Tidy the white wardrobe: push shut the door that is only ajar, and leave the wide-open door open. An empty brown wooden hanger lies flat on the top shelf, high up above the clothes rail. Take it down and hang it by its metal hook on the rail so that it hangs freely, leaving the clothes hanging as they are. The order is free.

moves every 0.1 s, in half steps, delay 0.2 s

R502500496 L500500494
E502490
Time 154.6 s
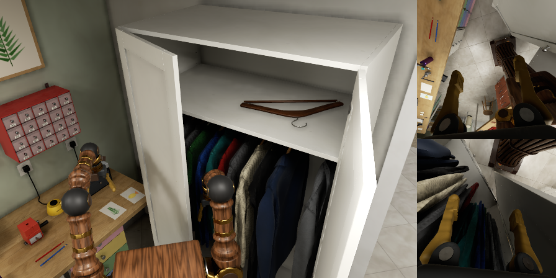C532 R498775518501600497401500484100e508678451 L376738525500600500599500516100e388682445

E507465
E513436
E517416
E517419
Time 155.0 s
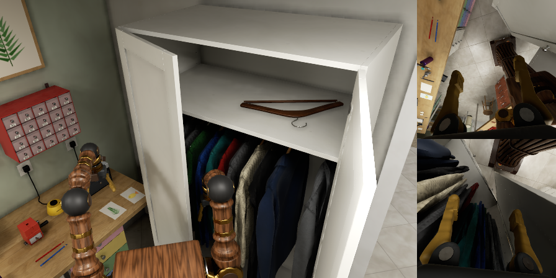C532 R498775518501600497401500484100e508678451 L376737525500600500599500516100e388682445

R499498496 E512442
hold
hold
hold
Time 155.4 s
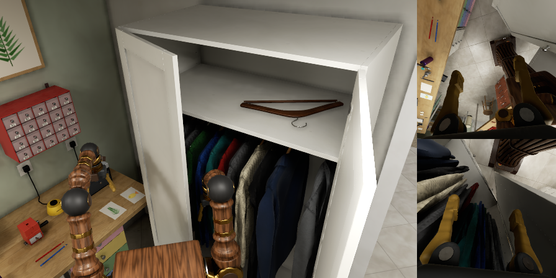C532 R498775518501600497401500484100e508678451 L376737525500600500599500516100e388682445

hold
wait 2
R499492498497492500500 L525494490504500492492
R497482500493484500500 L552486483508500484476
R497468500491472501500 L590476475514500475500
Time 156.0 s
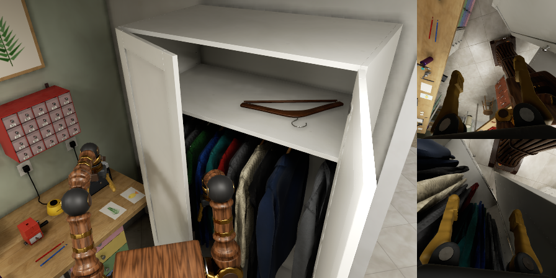C532 R498775518501600497401500484100e508678451 L376737525500600500599500516100e388682445

R499454496491464501500 L614470467517500468479
R501444492496460501500e539510534 L622468467517500466500
R505440489500462500500e602518540 L614470467517500466500
R508436487506464501500e657534547 L608472472515500467484e480500497
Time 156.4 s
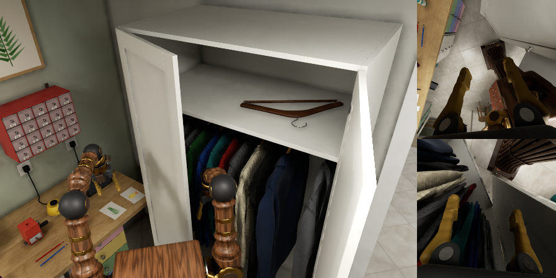C532 R497770518501600493405499469100e511678452 L390734522513599507598486516060e389680438

R517418486516466501500e701558547 L611472472514500465500e441506500
R527402483527468503500e698578540 L618470469516500464478e410514508
R532386479536468502500e678592532 L625454465522500462500e400518505
R536374474543470501500e647594523 L632442457525500460478e414520503
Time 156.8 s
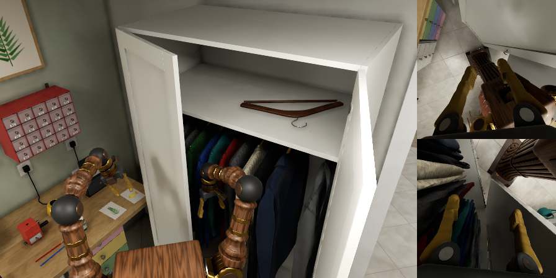C532 R499762516503600493414499450100e533681454 L407732519531594513593467514041e387678430

R541364468547474501500e614588514 L641434453528500457500e434518508
R545364467550476501500e586574510 L647434454528500457482e454516511
R546366465549480499500e559558507 L644440461527498459500e469514525
R543366464550482498500e539544506 L635446469525498463500e477516544
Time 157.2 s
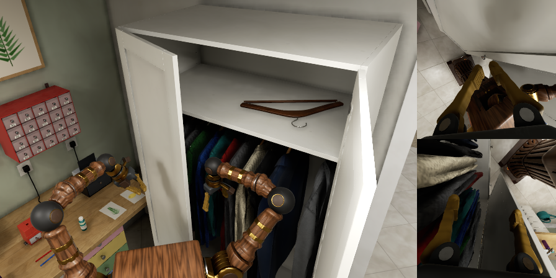C532 R504745513502599514423510437100e562697455 L428727514551583523584446510009e373680427

R538364463551484495500e523528505 L620458485519500472500e491518570
R536364464551486495500e511516505 L602476508e510520593
R531366471551488493500e497500507 L579490524503502490500
R521366478550488491500e486486508 L560496528501500494500
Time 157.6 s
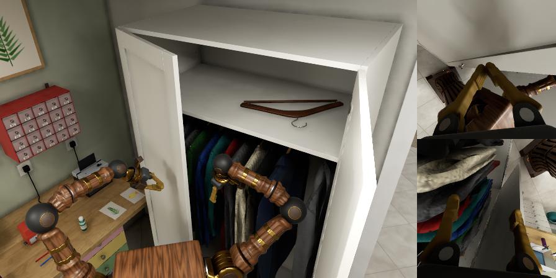C532 R511724508500592540430528435100e572707453 L450719510564569533573431503000e368681426

R510362480549490487500e474472509 L549498524
R502360482548492485500e465462510 L547498521
R498358487549494482500e457456512 L547498525
R496356495546496479500e451452513 L555500532
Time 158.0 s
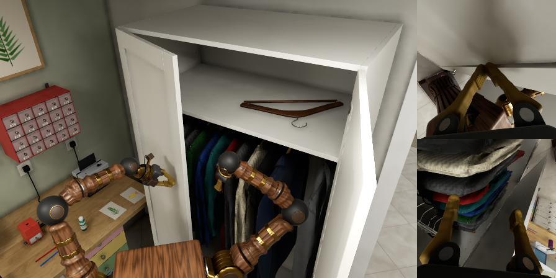C532 R515704506501578563435548441100e573707451 L460719515566567533571429503000e373682434

R498356504547498476500e443450514 L558500537
R494354509545500473500e437448516 L561498537
R491354511541502468500e433448516 L558498540
R492354516539504465500e428446517 L560498543
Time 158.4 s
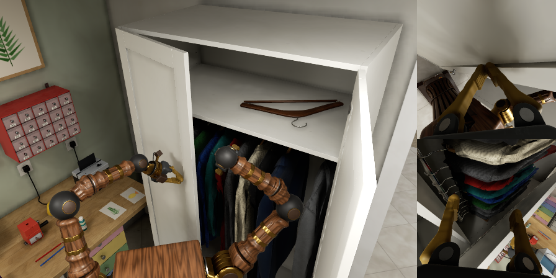C532 R516681507507559580442568455100e568701450 L468719520566567533571429503000e380682440

R498356521536508462500e424448518 L560498546
R505360524532512459500e422452519 L559500548
R512366521528518457500e418454520 L557500548
R516372516524522458500e414458520 L553498546
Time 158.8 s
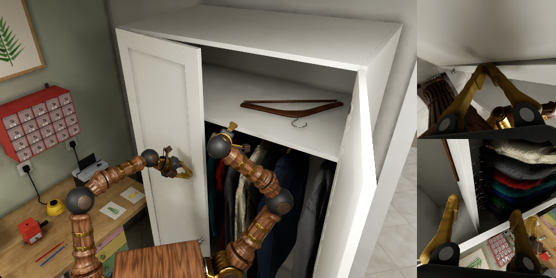C532 R516659510518540590455585472100e558692449 L478718528566567533571429503000e390684448

R524382510518528460500e414462520 L544498540
R537394503515534462500e416468521 L534498530
R553408494510540466500e424474520 L513500508
R566420485505544469500e429480521 L489500478502500499514
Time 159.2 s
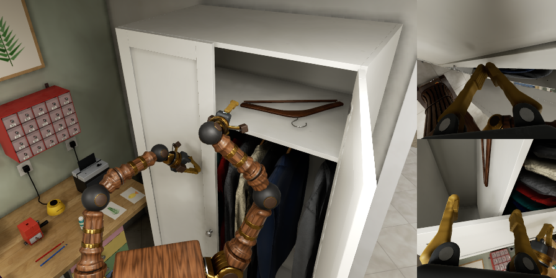C532 R520639514536524590471595486100e547686449 L486719536566567533571429503000e400688455

R575430474503546473500e438484523 L463498445
R582438463501548477500e443486524 L443496420502500499532
R589446456500548483500e451490525 L433496403
R600454450498550487500e457494526 L429498398500500500512
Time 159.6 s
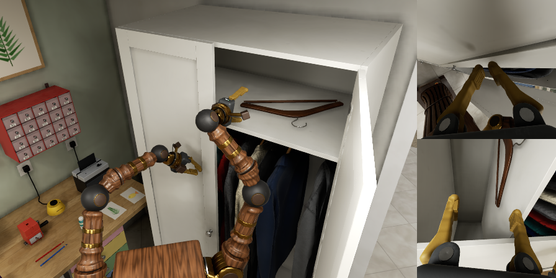C532 R531627513559515579484598493100e538682448 L484719533567567533570429502018e400688454

R605462447497548490500e464496528 L437498409
R606468446497548492500e468498531 L449500426
R591476449498542494500e468500531 L468498449
R573482457498534497500e467500533
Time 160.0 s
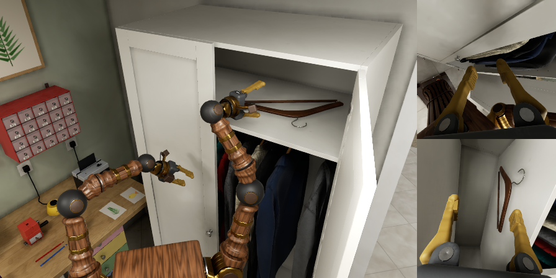C532 R546620507579512560489599495100e533680448 L473719519567566534570428502040e386681442

R547490469499522498500e470502534
L498500494
hold
hold
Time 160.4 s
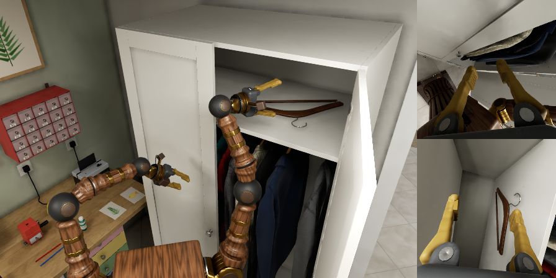C532 R558617501588511545490599495100e531680449 L470718514567567533570429502040e381680437

hold
hold
hold
L501496494
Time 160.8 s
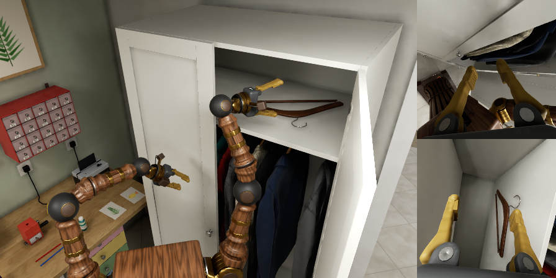C532 R558617501589511544490599495100e531680449 L470719514567567533570429502040e381680437

L501496492
hold
L501496492
hold
hold
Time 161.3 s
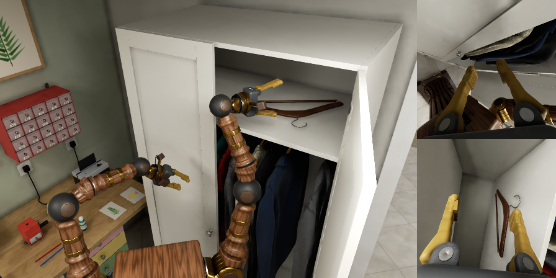C532 R558617501589511544490599495100e531680449 L470719514567567533570429502040e381680436

R502504499
R500510517502494499500
R500516544502488499500
R500526582502478499500
R499532609502470499500
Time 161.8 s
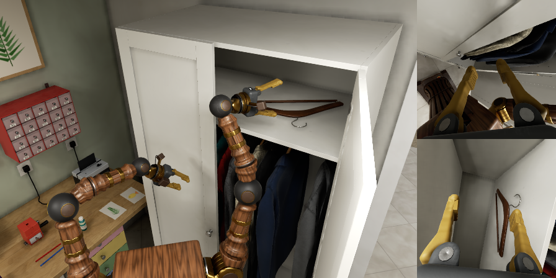C532 R558618503588510546491599495100e531680449 L470718514567567533570429502040e381680436

R496538628502464499500
R496540636502462499500
R496542638502460499500
R496542638502460499500
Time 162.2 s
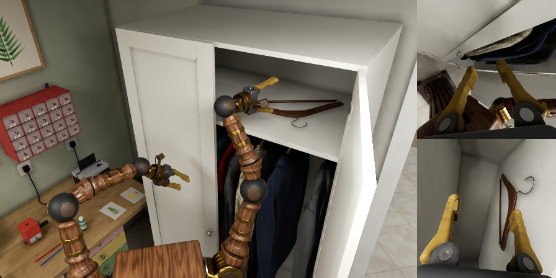C532 R558623521580510559492600495100e537683454 L470718514567567533570429502040e381680436

R495542634503460498500e507538581
R495540627503462498500
R497534606503468498500
R497526581502474499500
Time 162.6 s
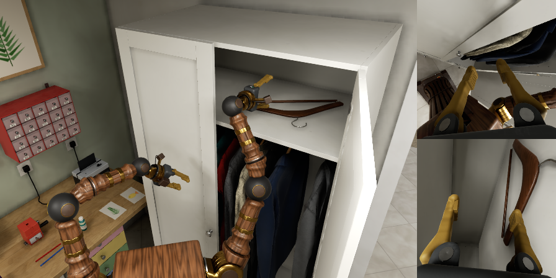C532 R557629543566508575494600494100e542687462 L470718514567567533570429502040e381680436

R498516546
hold
hold
hold
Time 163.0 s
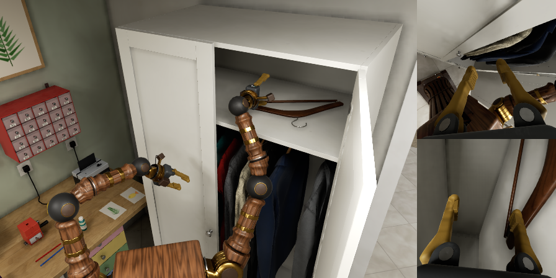C532 R557633557556508583495600494100e544691468 L470718514567567533570429502040e381680436

hold
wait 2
R500498490
hold
hold
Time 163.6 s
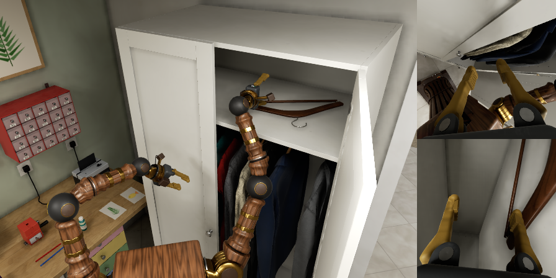C532 R557633558555507583496600494100e544691468 L470718514567567533570429502040e381680436

hold
hold
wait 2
Re471494514
Re471488504
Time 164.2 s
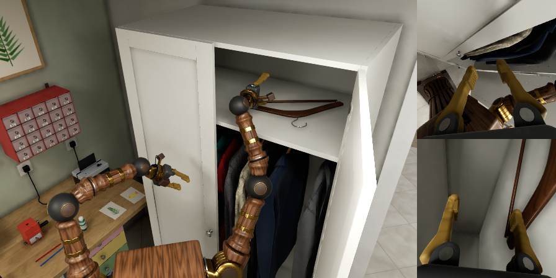C532 R557633557555507583496600494100e543691468 L470718514567567533570429502040e381680436

R499502491e466484497
Re464484498
Re461484501
Re458484503
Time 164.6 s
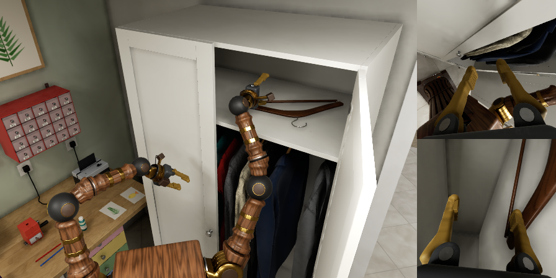C532 R557633557555507583496600494100e543689465 L470718514567567533570429502040e381680436

Re456486507
Re453486509
Re451488513
Re450490516
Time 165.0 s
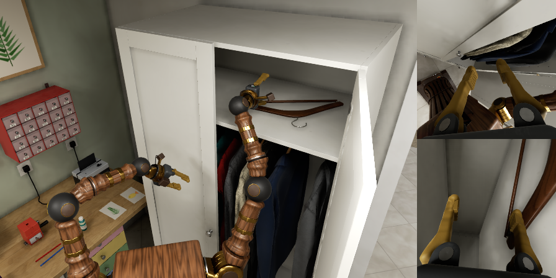C532 R556633557555507583496600494100e541686459 L470718514567567533570429502040e381680436

hold
hold
hold
hold
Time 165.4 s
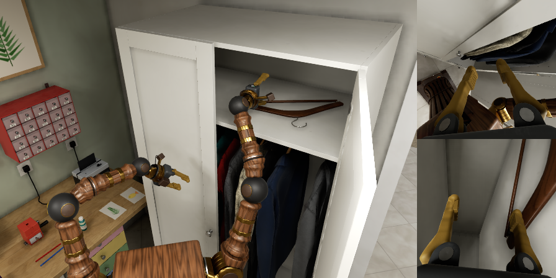C532 R556633557555507583496600494100e537683454 L470718514567567533570429502040e381680436

hold
hold
R511508512
R522514531502500499500
R533520550
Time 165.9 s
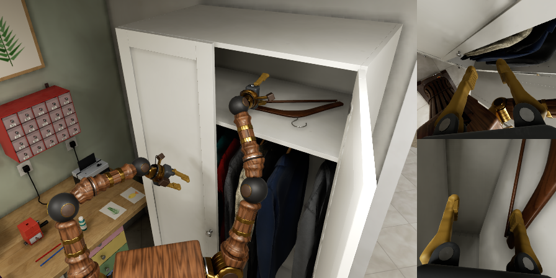C532 R556633557555507583496600494100e537683454 L470718514567567533570429502040e381680436

R537526555
R530540545495500504500
R518550529489500505500
R493544517490500507500
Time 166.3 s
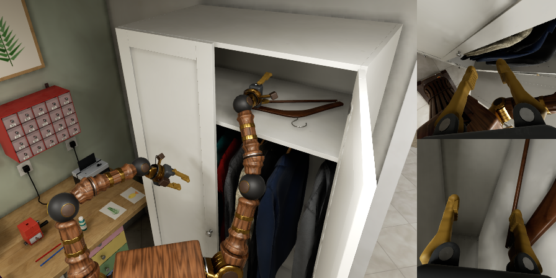C532 R562635566555507583496600494100e536685460 L470718514567567533570429502040e381680436

R468530513492500506500
R447516511495500504500
R437510508
R441508493498496501500
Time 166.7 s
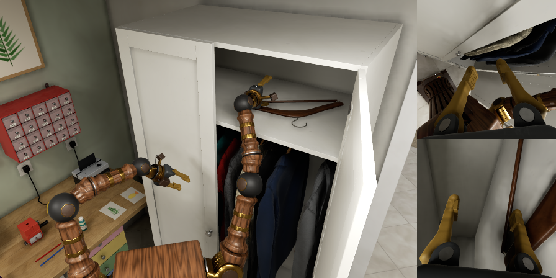C532 R561641571555513583492599489100e534686466 L471718513567567533570429502040e381680436

R451506473498494501500
R460506458498490501500
R462504444498490501500
R454504429497488502500
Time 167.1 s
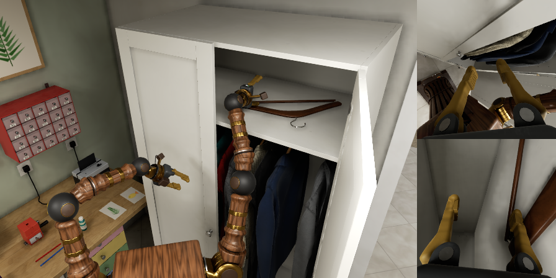C532 R551641571553515584492599487100e529686467 L470718514567567533570429502040e381680436

R448504417497488502500e523494471
R446504408495488504500e536506484
R449502401497490502500e544516503
R452502399497492502500e540520515 L502498496
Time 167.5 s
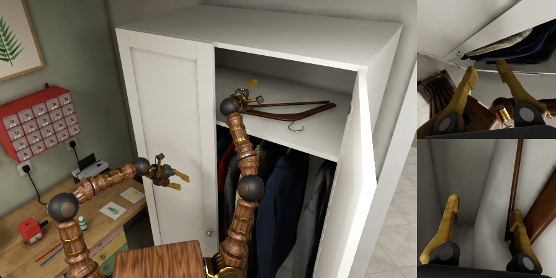C532 R544641561547516586492599486099e535683456 L470718514567567533570429502040e381680436

R452500392e532518517
R446500381498496504500e523516515
R456498384501496504500e519514513
R464500395501496504500e512510513
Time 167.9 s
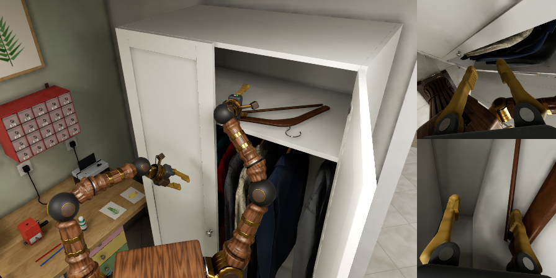C532 R535641547543519588493598482098e544685452 L470718513567567533570429502040e381680436

R464500398501496504500e505506514
R457498393501496502500e501504514
R459498399e496502515
R465496410503498500500e489500515
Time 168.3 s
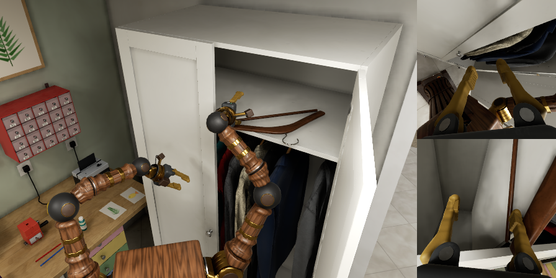C532 R528642532540521589492598480098e548686451 L470718514567567533570429502040e381680436

R475484431e477494516
R484466457e463486517
R497448472503504500496e447480519
R507436468506516498500e436476517
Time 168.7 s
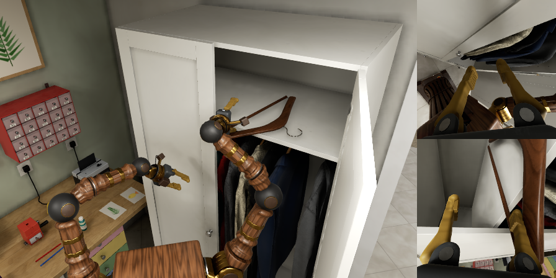C532 R522642519539521590492598481100e549687450 L470718514567567533570429502040e381680436

R512432455511526495492e428476517
R511434440513536491500e427476515
R513436432515542489495e428480517
R512438427516544488500e428482517
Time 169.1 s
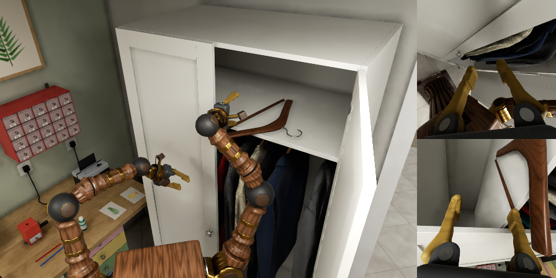C532 R523633515547518586492598483091e541683449 L470718514567567533570429502040e381680436

R514438426516544488496e428486517
R515440428516544488500e427488518
R513446432515540489500e431492517
R511454440513534491500e441494520
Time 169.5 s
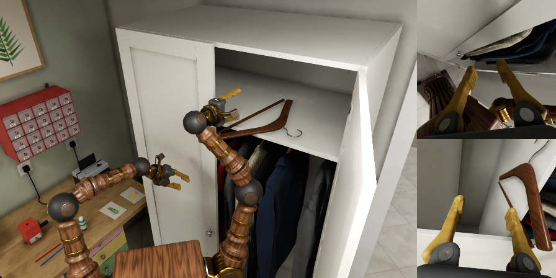C532 R525623506566509574495600492082e532679447 L470718514567567533570429502040e381680436

R508466453510526493500e454498521
R507478465e468500523
R505488477506508498497e478502524
R504494485504502499500
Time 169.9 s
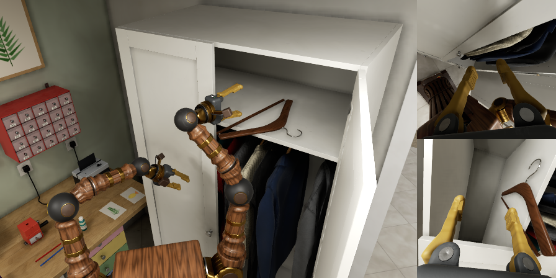C532 R526617499579502561500600498082e524678447 L470718514567567533570429502040e381680436

hold
hold
R502496486
hold
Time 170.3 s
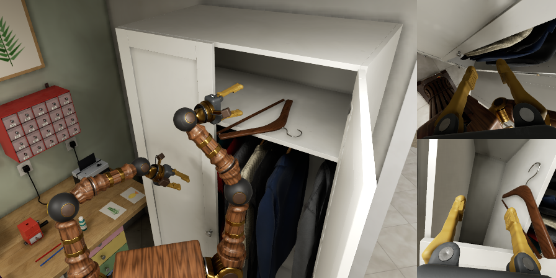C532 R526616498580500560500600499079e523678446 L470718514567567533570429502040e381680436

hold
hold
hold
R503494480
R504494478
R504492475
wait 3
R504496475e488506524 L502502496
R506506474e488516524 L502512496e504526539
R505520477e488530524 L501526494e504540539
R504538482e486546525 L501540494e502554538
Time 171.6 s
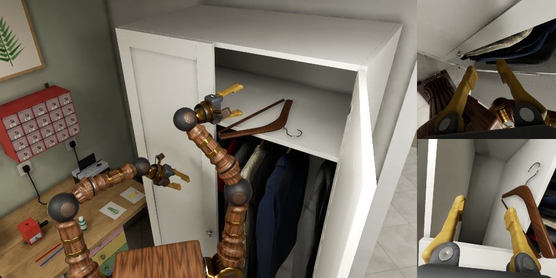C532 R526616498580501560500600499079e523678446 L470718514567567533570429502040e381680436

R502552486e491556526 L499554496e502564538
R501564487e499560526 L500564497e502570540
R502564489e499562526 L500566497e502570540
R505560489e493560525 L502562496e501570539
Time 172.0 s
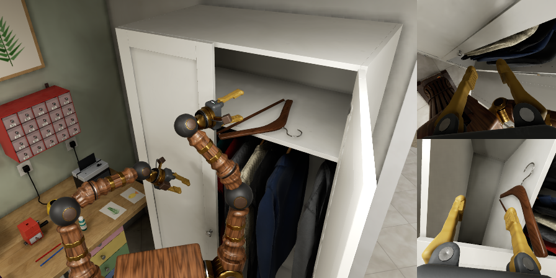C532 R526622497580500560500600500079e524683446 L470724514567567533570429502040e381686436

R503554488e488560524 L499556496e502570538
R502552486e485560523 L499554496e504570536
R501552484e485560523 L499554496e504570536
R502552486e485560523 L502554496e504570536
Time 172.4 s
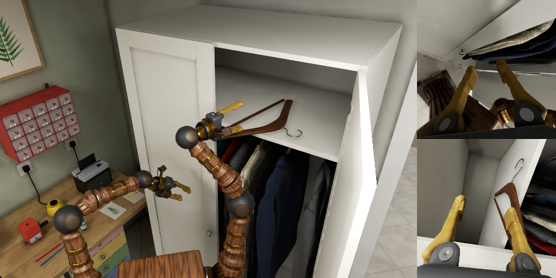C532 R526632497580500560500600499079e525693447 L470735514567567533570429502040e381695437

R503554488e485560523 L502556496e504570536
R502554489e485560523 L502556496e504570536
R502556489e488560524 L499556496e501570536
R501552487e485560523 L499554496e503570535
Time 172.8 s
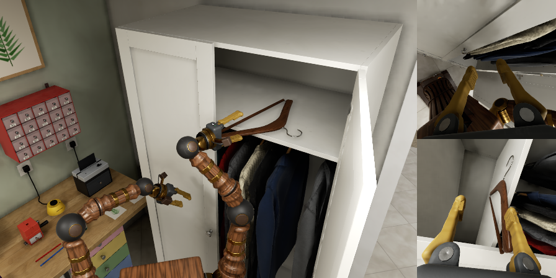C532 R526641497580500560500600500079e525702447 L470744514567567533570429502040e381704437

R503550488e482560523 L499552496e503570535
R503544488e472558523 L500546497e505568534
R502532489e472548523 L500534497e505558534
R502518489e475530523
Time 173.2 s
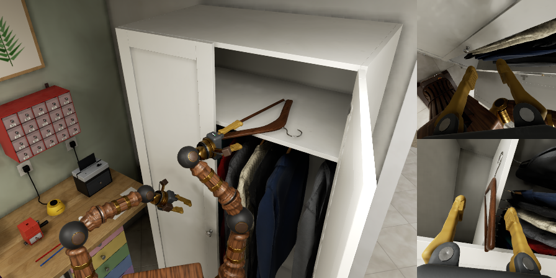C532 R526651497580500560500600500079e525711447 L470753514567567533570429502040e381714437

L501506494
hold
hold
hold
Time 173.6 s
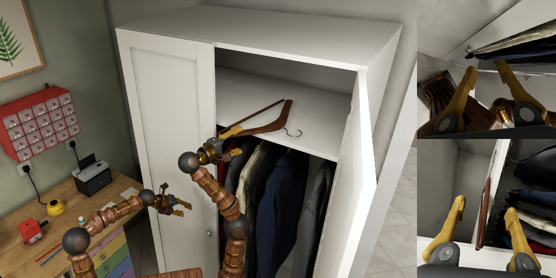C532 R526655496580500560500600500079e522717446 L470758514567567533570429502040e382720437

hold
R510500510501494502484
R519500530501490502466
R528502549500484500500
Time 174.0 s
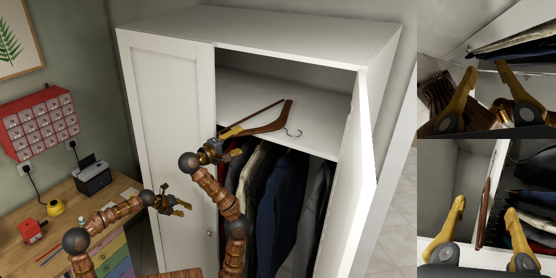C532 R527655496580500560500600500079e523717446 L470758514567567533570429502040e382720437

R531506564500482500470
R528508566499482498500
R525506556500486500500
R517502534
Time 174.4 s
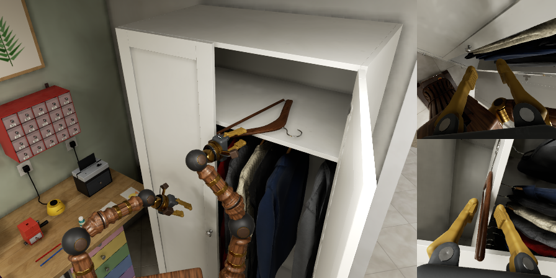C532 R531655504575500566500600500034e526718448 L470758514567567533570429502040e382720437

hold
hold
R500500497500498500466
R500502497
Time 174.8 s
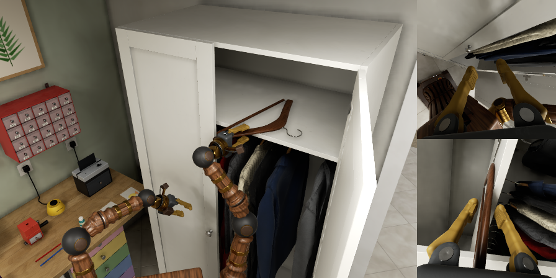C532 R533655510572500570499600500034e530719451 L470758514567567533570429502040e382720437

hold
hold
hold
hold
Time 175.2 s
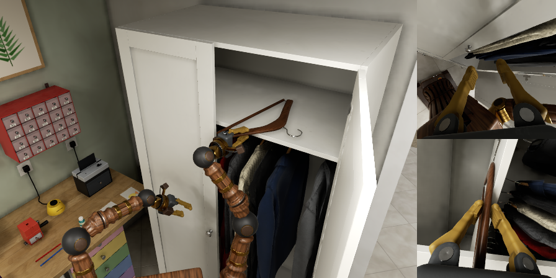C532 R533656510571500570499600500013e530720451 L470758514567567533570429502040e382720437

R499498496500500497500
R492496496503496493500
R485492496506492488500
R476486490512486479500e525514529
R468482483515480472500e539518526
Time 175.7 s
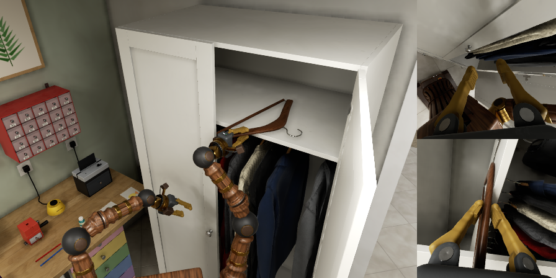C532 R533656510571500570500600500013e530720451 L470758514567567533570429502040e382720437

R463482472517478466500e551520523
R461484459518478463500e555522515
R462490444519480462500e560526508
R465498431519480462500e561530506
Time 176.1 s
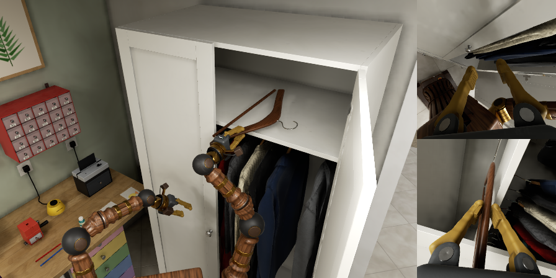C532 R528653509563486576513599507013e537722451 L470758514567567533570429502040e382720437

R469508419518482460500e563534509
R472518409517484458500e564540513
R474528398518488457500e563542519
R475536390518492457500e560542518
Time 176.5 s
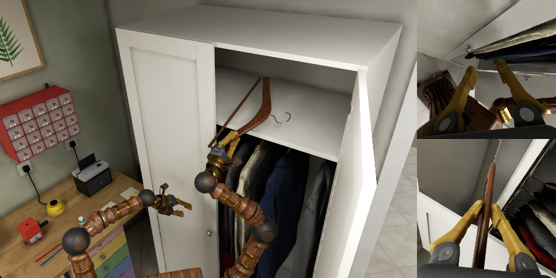C532 R522653499549465580533592520013e548726449 L470758514567567533570429502040e382720437

R476542384518494457500e554542518
R474548385517496456500e549540517
R474554385517500456500e543540516
R475556390516502454500e538536515
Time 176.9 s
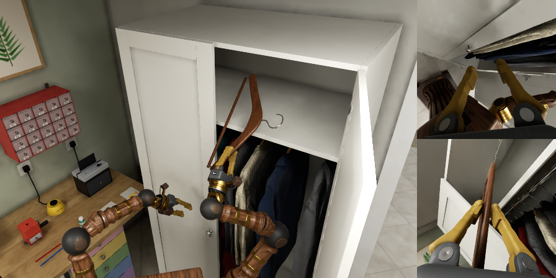C532 R518659483533447578552579531013e559732448 L470758514567567533570429502040e382720437

R477556396513506456500e532532514
R481552408512508459500e527528513
R489544427508510467500e521524515
R496532444507510475500e516520516
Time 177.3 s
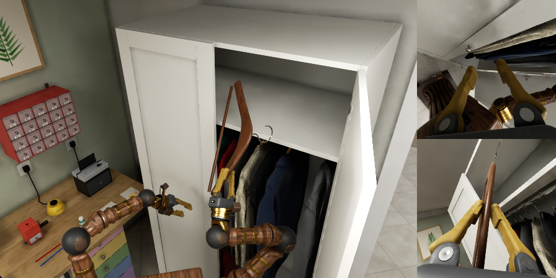C532 R514668466518434573570561537013e566737447 L470758514567567533570429502040e382720437

R502516462504508485500e509514516
R502506476
hold
hold
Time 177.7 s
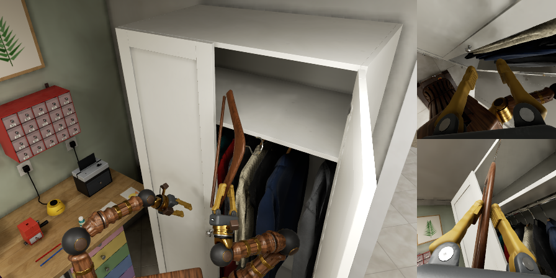C532 R512674457511430571581547535013e568740446 L470758514567567533570429502040e382720437

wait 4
R501496492
hold
hold
hold
R500502490 L499504496
R500512490e500522520 L499514496e501528536
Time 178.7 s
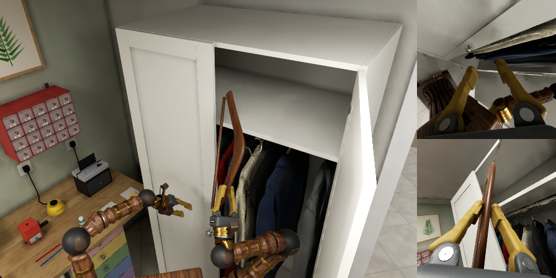C532 R512675457510430570582546534013e569740446 L470758514567567533570429502040e382720437

R502526489e500538520 L499530496e503544535
R503540490e500554520 L500544497e503560535
R501552492e502562520 L500556497e503566535
R500564493e505566521 L502566496e501568536
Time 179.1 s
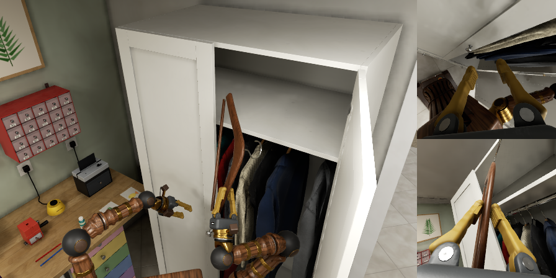C532 R512678457510430570582546534013e569742446 L470761514567567533570429502040e381722437

R501564494e504566519 L499564496e501568536
R501560494e504564519 L499560496e501568536
R501554494e502564520 L500554497e502566533
R501554492e501562519 L500554497e503566535
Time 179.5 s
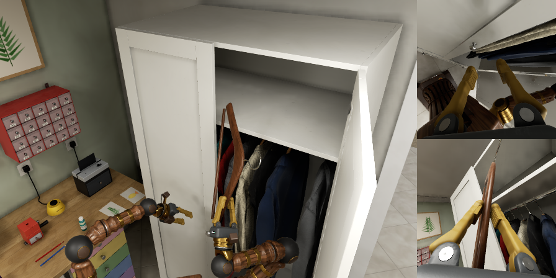C532 R512688456510429570582546535013e569751446 L470771514567567533570429502040e381731437

R501550492e501562519 L500552497e503566532
R503552493e501562519 L499554496e503566532
R501548494e500562520 L501552494e503566532
R501550494e500562520 L501552494e503566532
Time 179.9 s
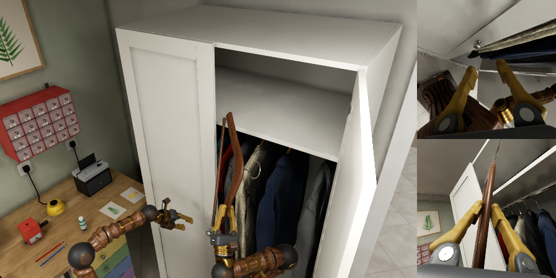C532 R512697456510430570582546534013e569760446 L470780514567567533570429502040e381740437

R501552494e500562520 L502552496e503566532
R501552494e501562519 L500552497e502566533
R501554494e501562519 L500554497e502566533
R499554496e501562519 L500554497e502566533
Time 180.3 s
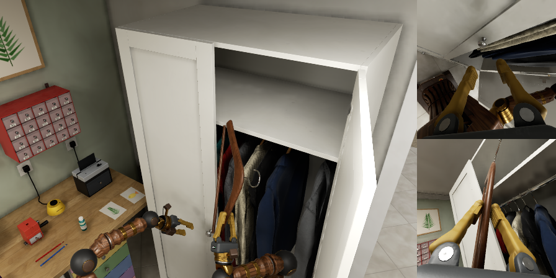C532 R512706456510429570582546535013e569769446 L470789514567567533570429502040e381748437

R499552496e500562520 L499554496e502566530
R501552494e500562520 L499552496e502566530
R501548494e500562520 L499550496e502566530
R500544497e498560521 L500544497e504566529
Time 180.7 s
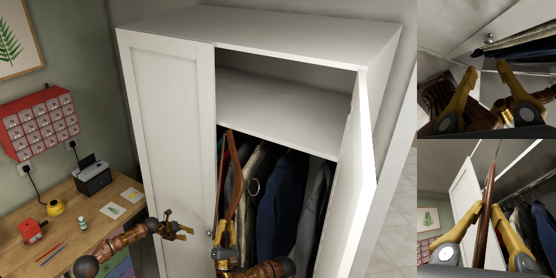C532 R512715456510429570582546535013e569778446 L470798514567567533570429502040e381757437

R500532497e497550520 L500534497e504558529
R499520498 L500520497
hold
hold
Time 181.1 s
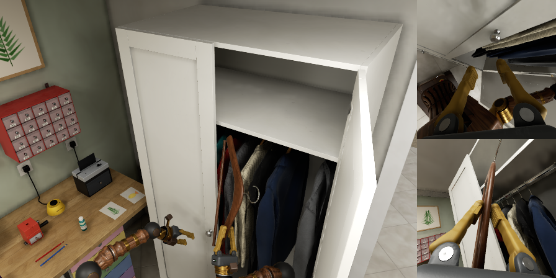C532 R512722456510429570582546535013e569786446 L470805514567567533570429502040e382766437

R500500497
hold
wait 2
R508504494499506496500e501510526
R520510493497514490500e507516530
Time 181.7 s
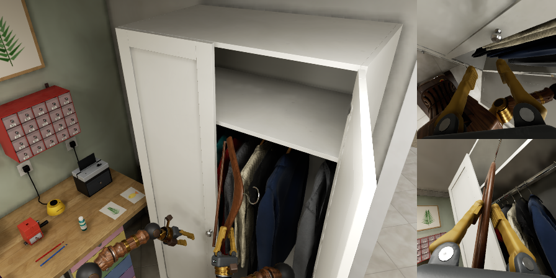C532 R512723456510429570582546535013e569788446 L470806514567567533570429502040e382768437

R543510498491524487500e512524531
R569504507486534488500e516528533
R590490519483540493500e518530529
R604478529480544497500e520528520
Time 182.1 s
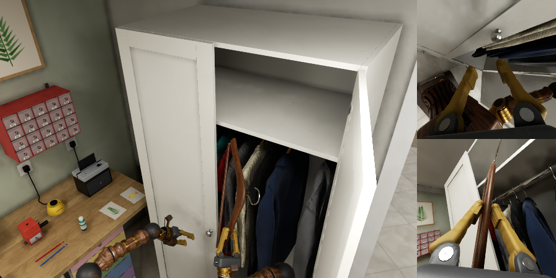C532 R516724456513431571586543526013e569789448 L470806514567567533570429502040e382768437

R611470534478544501500e518526514
R613466534477544502500e514520512
R613466537475544503500e505514524
R610468539472542503500e501510526
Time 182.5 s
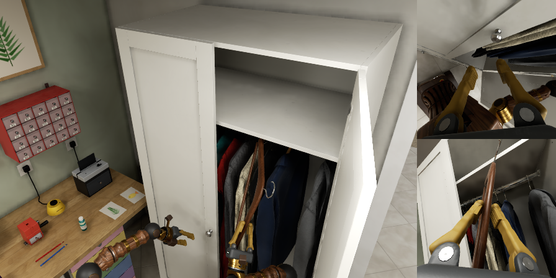C532 R532721461529439574591543500013e572792449 L470806514567567533570429502040e382768437

R604476546468540501500e500510524
R597484549467538499500e501510519
R585494560463532497500e501510522
R574500572460526496500
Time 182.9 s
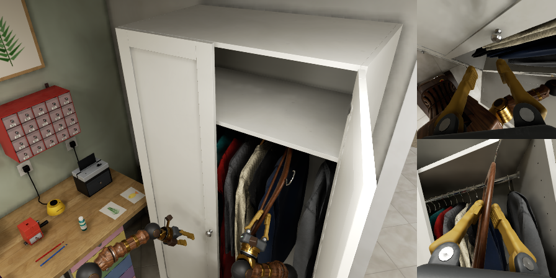C532 R550716468547452574587541472013e573793450 L470806514567567533570429502040e382768437

R563504585457522494500
R559506596454518491500
R559502603455516488500
R562498610455512485500e485498538
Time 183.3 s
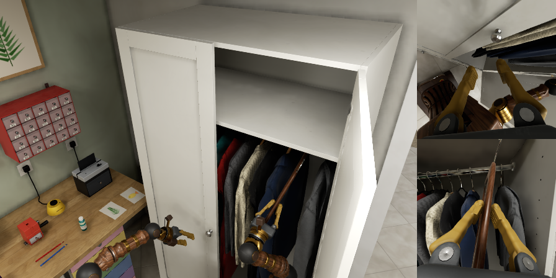C532 R562717480557468576582531451013e573794450 L470806514567567533570429502040e382768437

R566490613460510485500e480494541
R565484611465508486500e475488538
R555480594476506488500
R541480571485504489500
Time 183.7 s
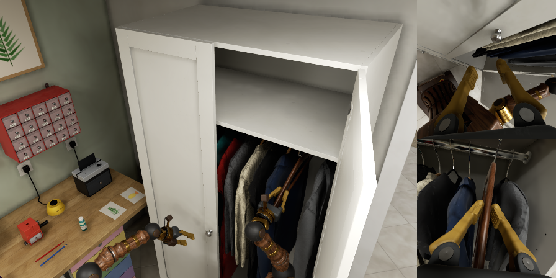C532 R572716499561484578579511440013e571793453 L470806514567567533570429502040e382768437

R525484541
hold
R502494503
hold
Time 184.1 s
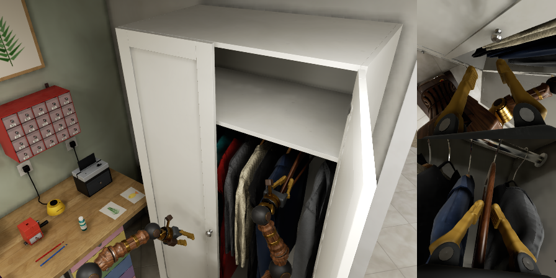C532 R579714511562488578578501438013e568791455 L470806514567567533570429502040e382768437

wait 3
R499498498
R497498502
hold
R498498501
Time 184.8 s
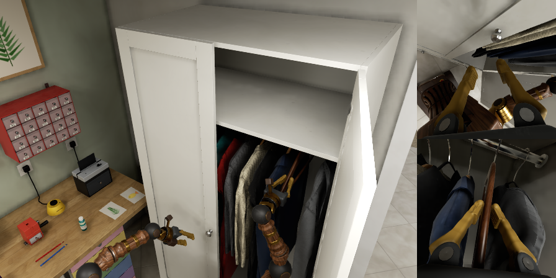C532 R579713511562488578578500438013e568791456 L470806514567567533570429502040e382768437

R499498498
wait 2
R511488505503498498500
R521478512505498496500
R531472522505498496500
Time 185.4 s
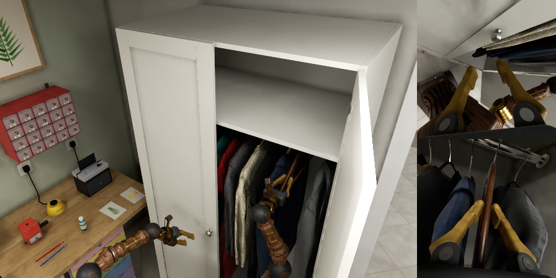C532 R579714512562488578578500438013e568790456 L470806514567567533570429502040e382768437

R533472525505498496500
R530476528
R526480526
R523484525
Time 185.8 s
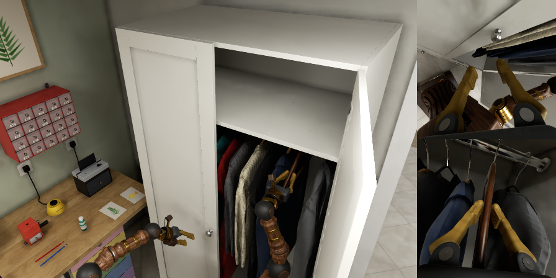C532 R583710515561486578579500439013e567789456 L470806514567567533570429502040e382768437

R522488524
R522492521
R521496519
R517500517
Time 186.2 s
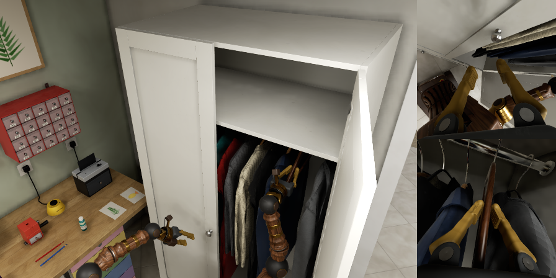C532 R587707520560485578579500439013e565788457 L470806514567567533570429502040e382768437

R517506517
R514514517498500501500
R515520514495500504500
R504522502489500508500e483496524
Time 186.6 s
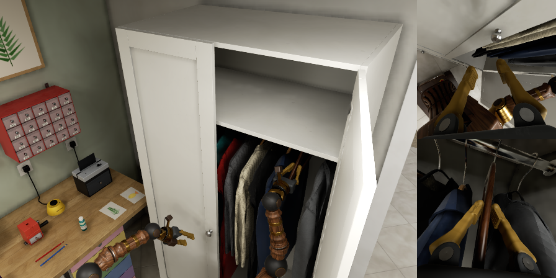C532 R590707524560485578579501439013e564788458 L470806514567567533570429502040e382768437

R495518489484500512500
R486506481483500514500
R485496479485500513500
R488492484
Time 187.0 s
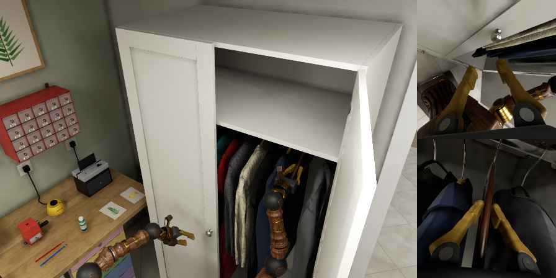C532 R591711526561492579579500439013e563787459 L471806514567567533570429502040e382768437

R495496489
hold
hold
hold
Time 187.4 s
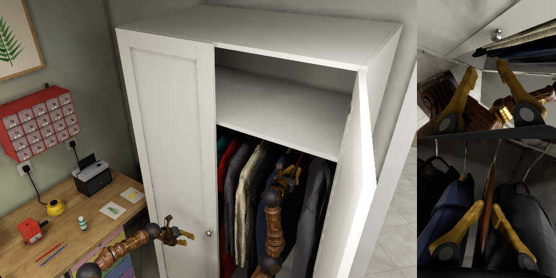C532 R589711523561501579579501439013e558782458 L470806514567567533570429502040e382768437

hold
R499498496500500500525
hold
hold
hold
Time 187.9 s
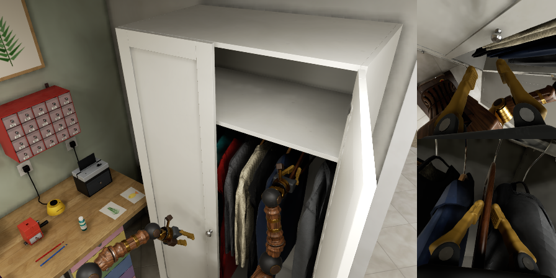C532 R589711523561501579579501439014e558782457 L470806514567567533570429502040e382768437

hold
hold
R493498487
R481496474
R467492455
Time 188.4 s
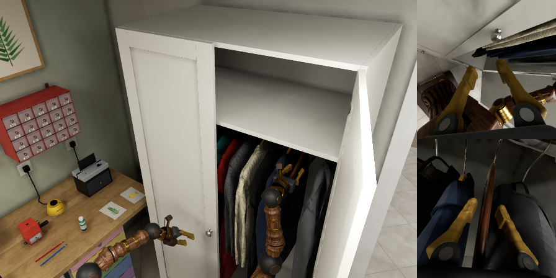C532 R589711523561501579579501439038e558782457 L470806514567567533570429502040e382768437

R453488435
R442486423
R432484416e482486496
R424484414500500500504e478482496
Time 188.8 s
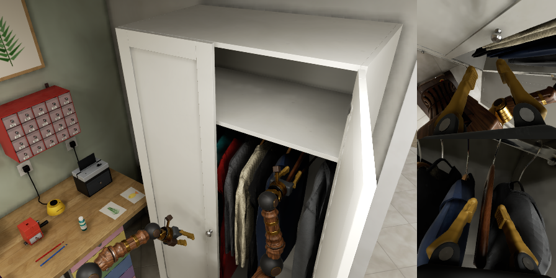C532 R584709516561501579579501439038e558782455 L470806514567567533570429502040e382768437

R418486414e472480495
R414488414e468476493
R415488416e464476494
R422492426498500501503e463476500
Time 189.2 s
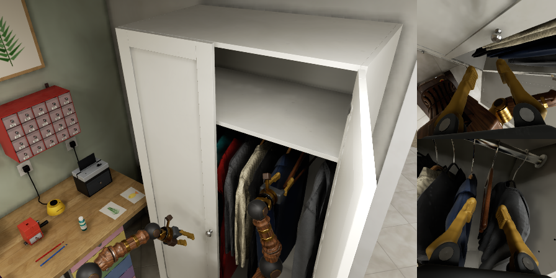C532 R572707503561501579579501439042e557779451 L470806514567567533570429502040e382768437

R438492441e466480507
R456496460
R476496478
hold
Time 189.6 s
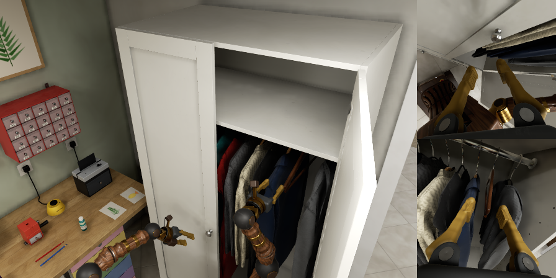C532 R560706492561501579579501439045e552776448 L470806514567567533570429502040e382768437

R498498494
hold
hold
hold
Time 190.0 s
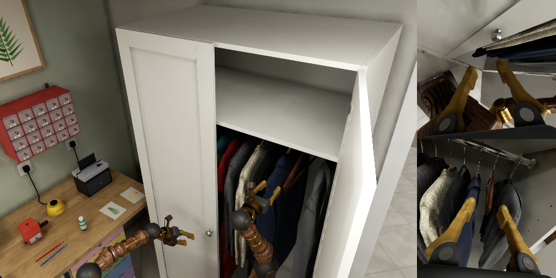C532 R557706491561502579579500439045e551774447 L470806514567567533570429502040e382768437

hold
R503498493
R504498492
hold
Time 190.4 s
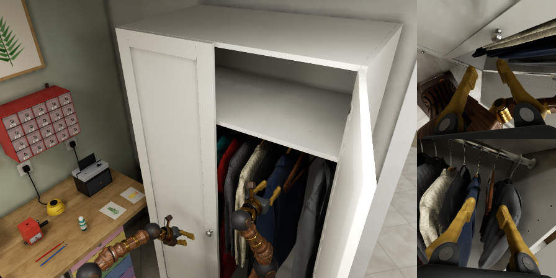C532 R558706491561502579579500439045e551774447 L470806514567567533570429502040e382768437

hold
hold
hold
hold
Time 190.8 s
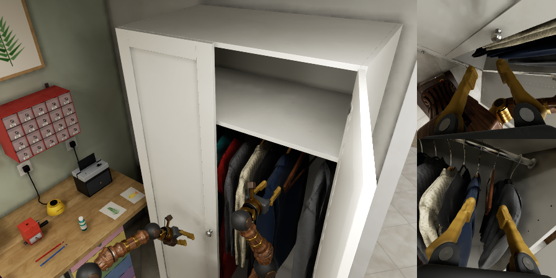C532 R558706491561502579579500439045e551774447 L470806514567567533570429502040e382768437

done
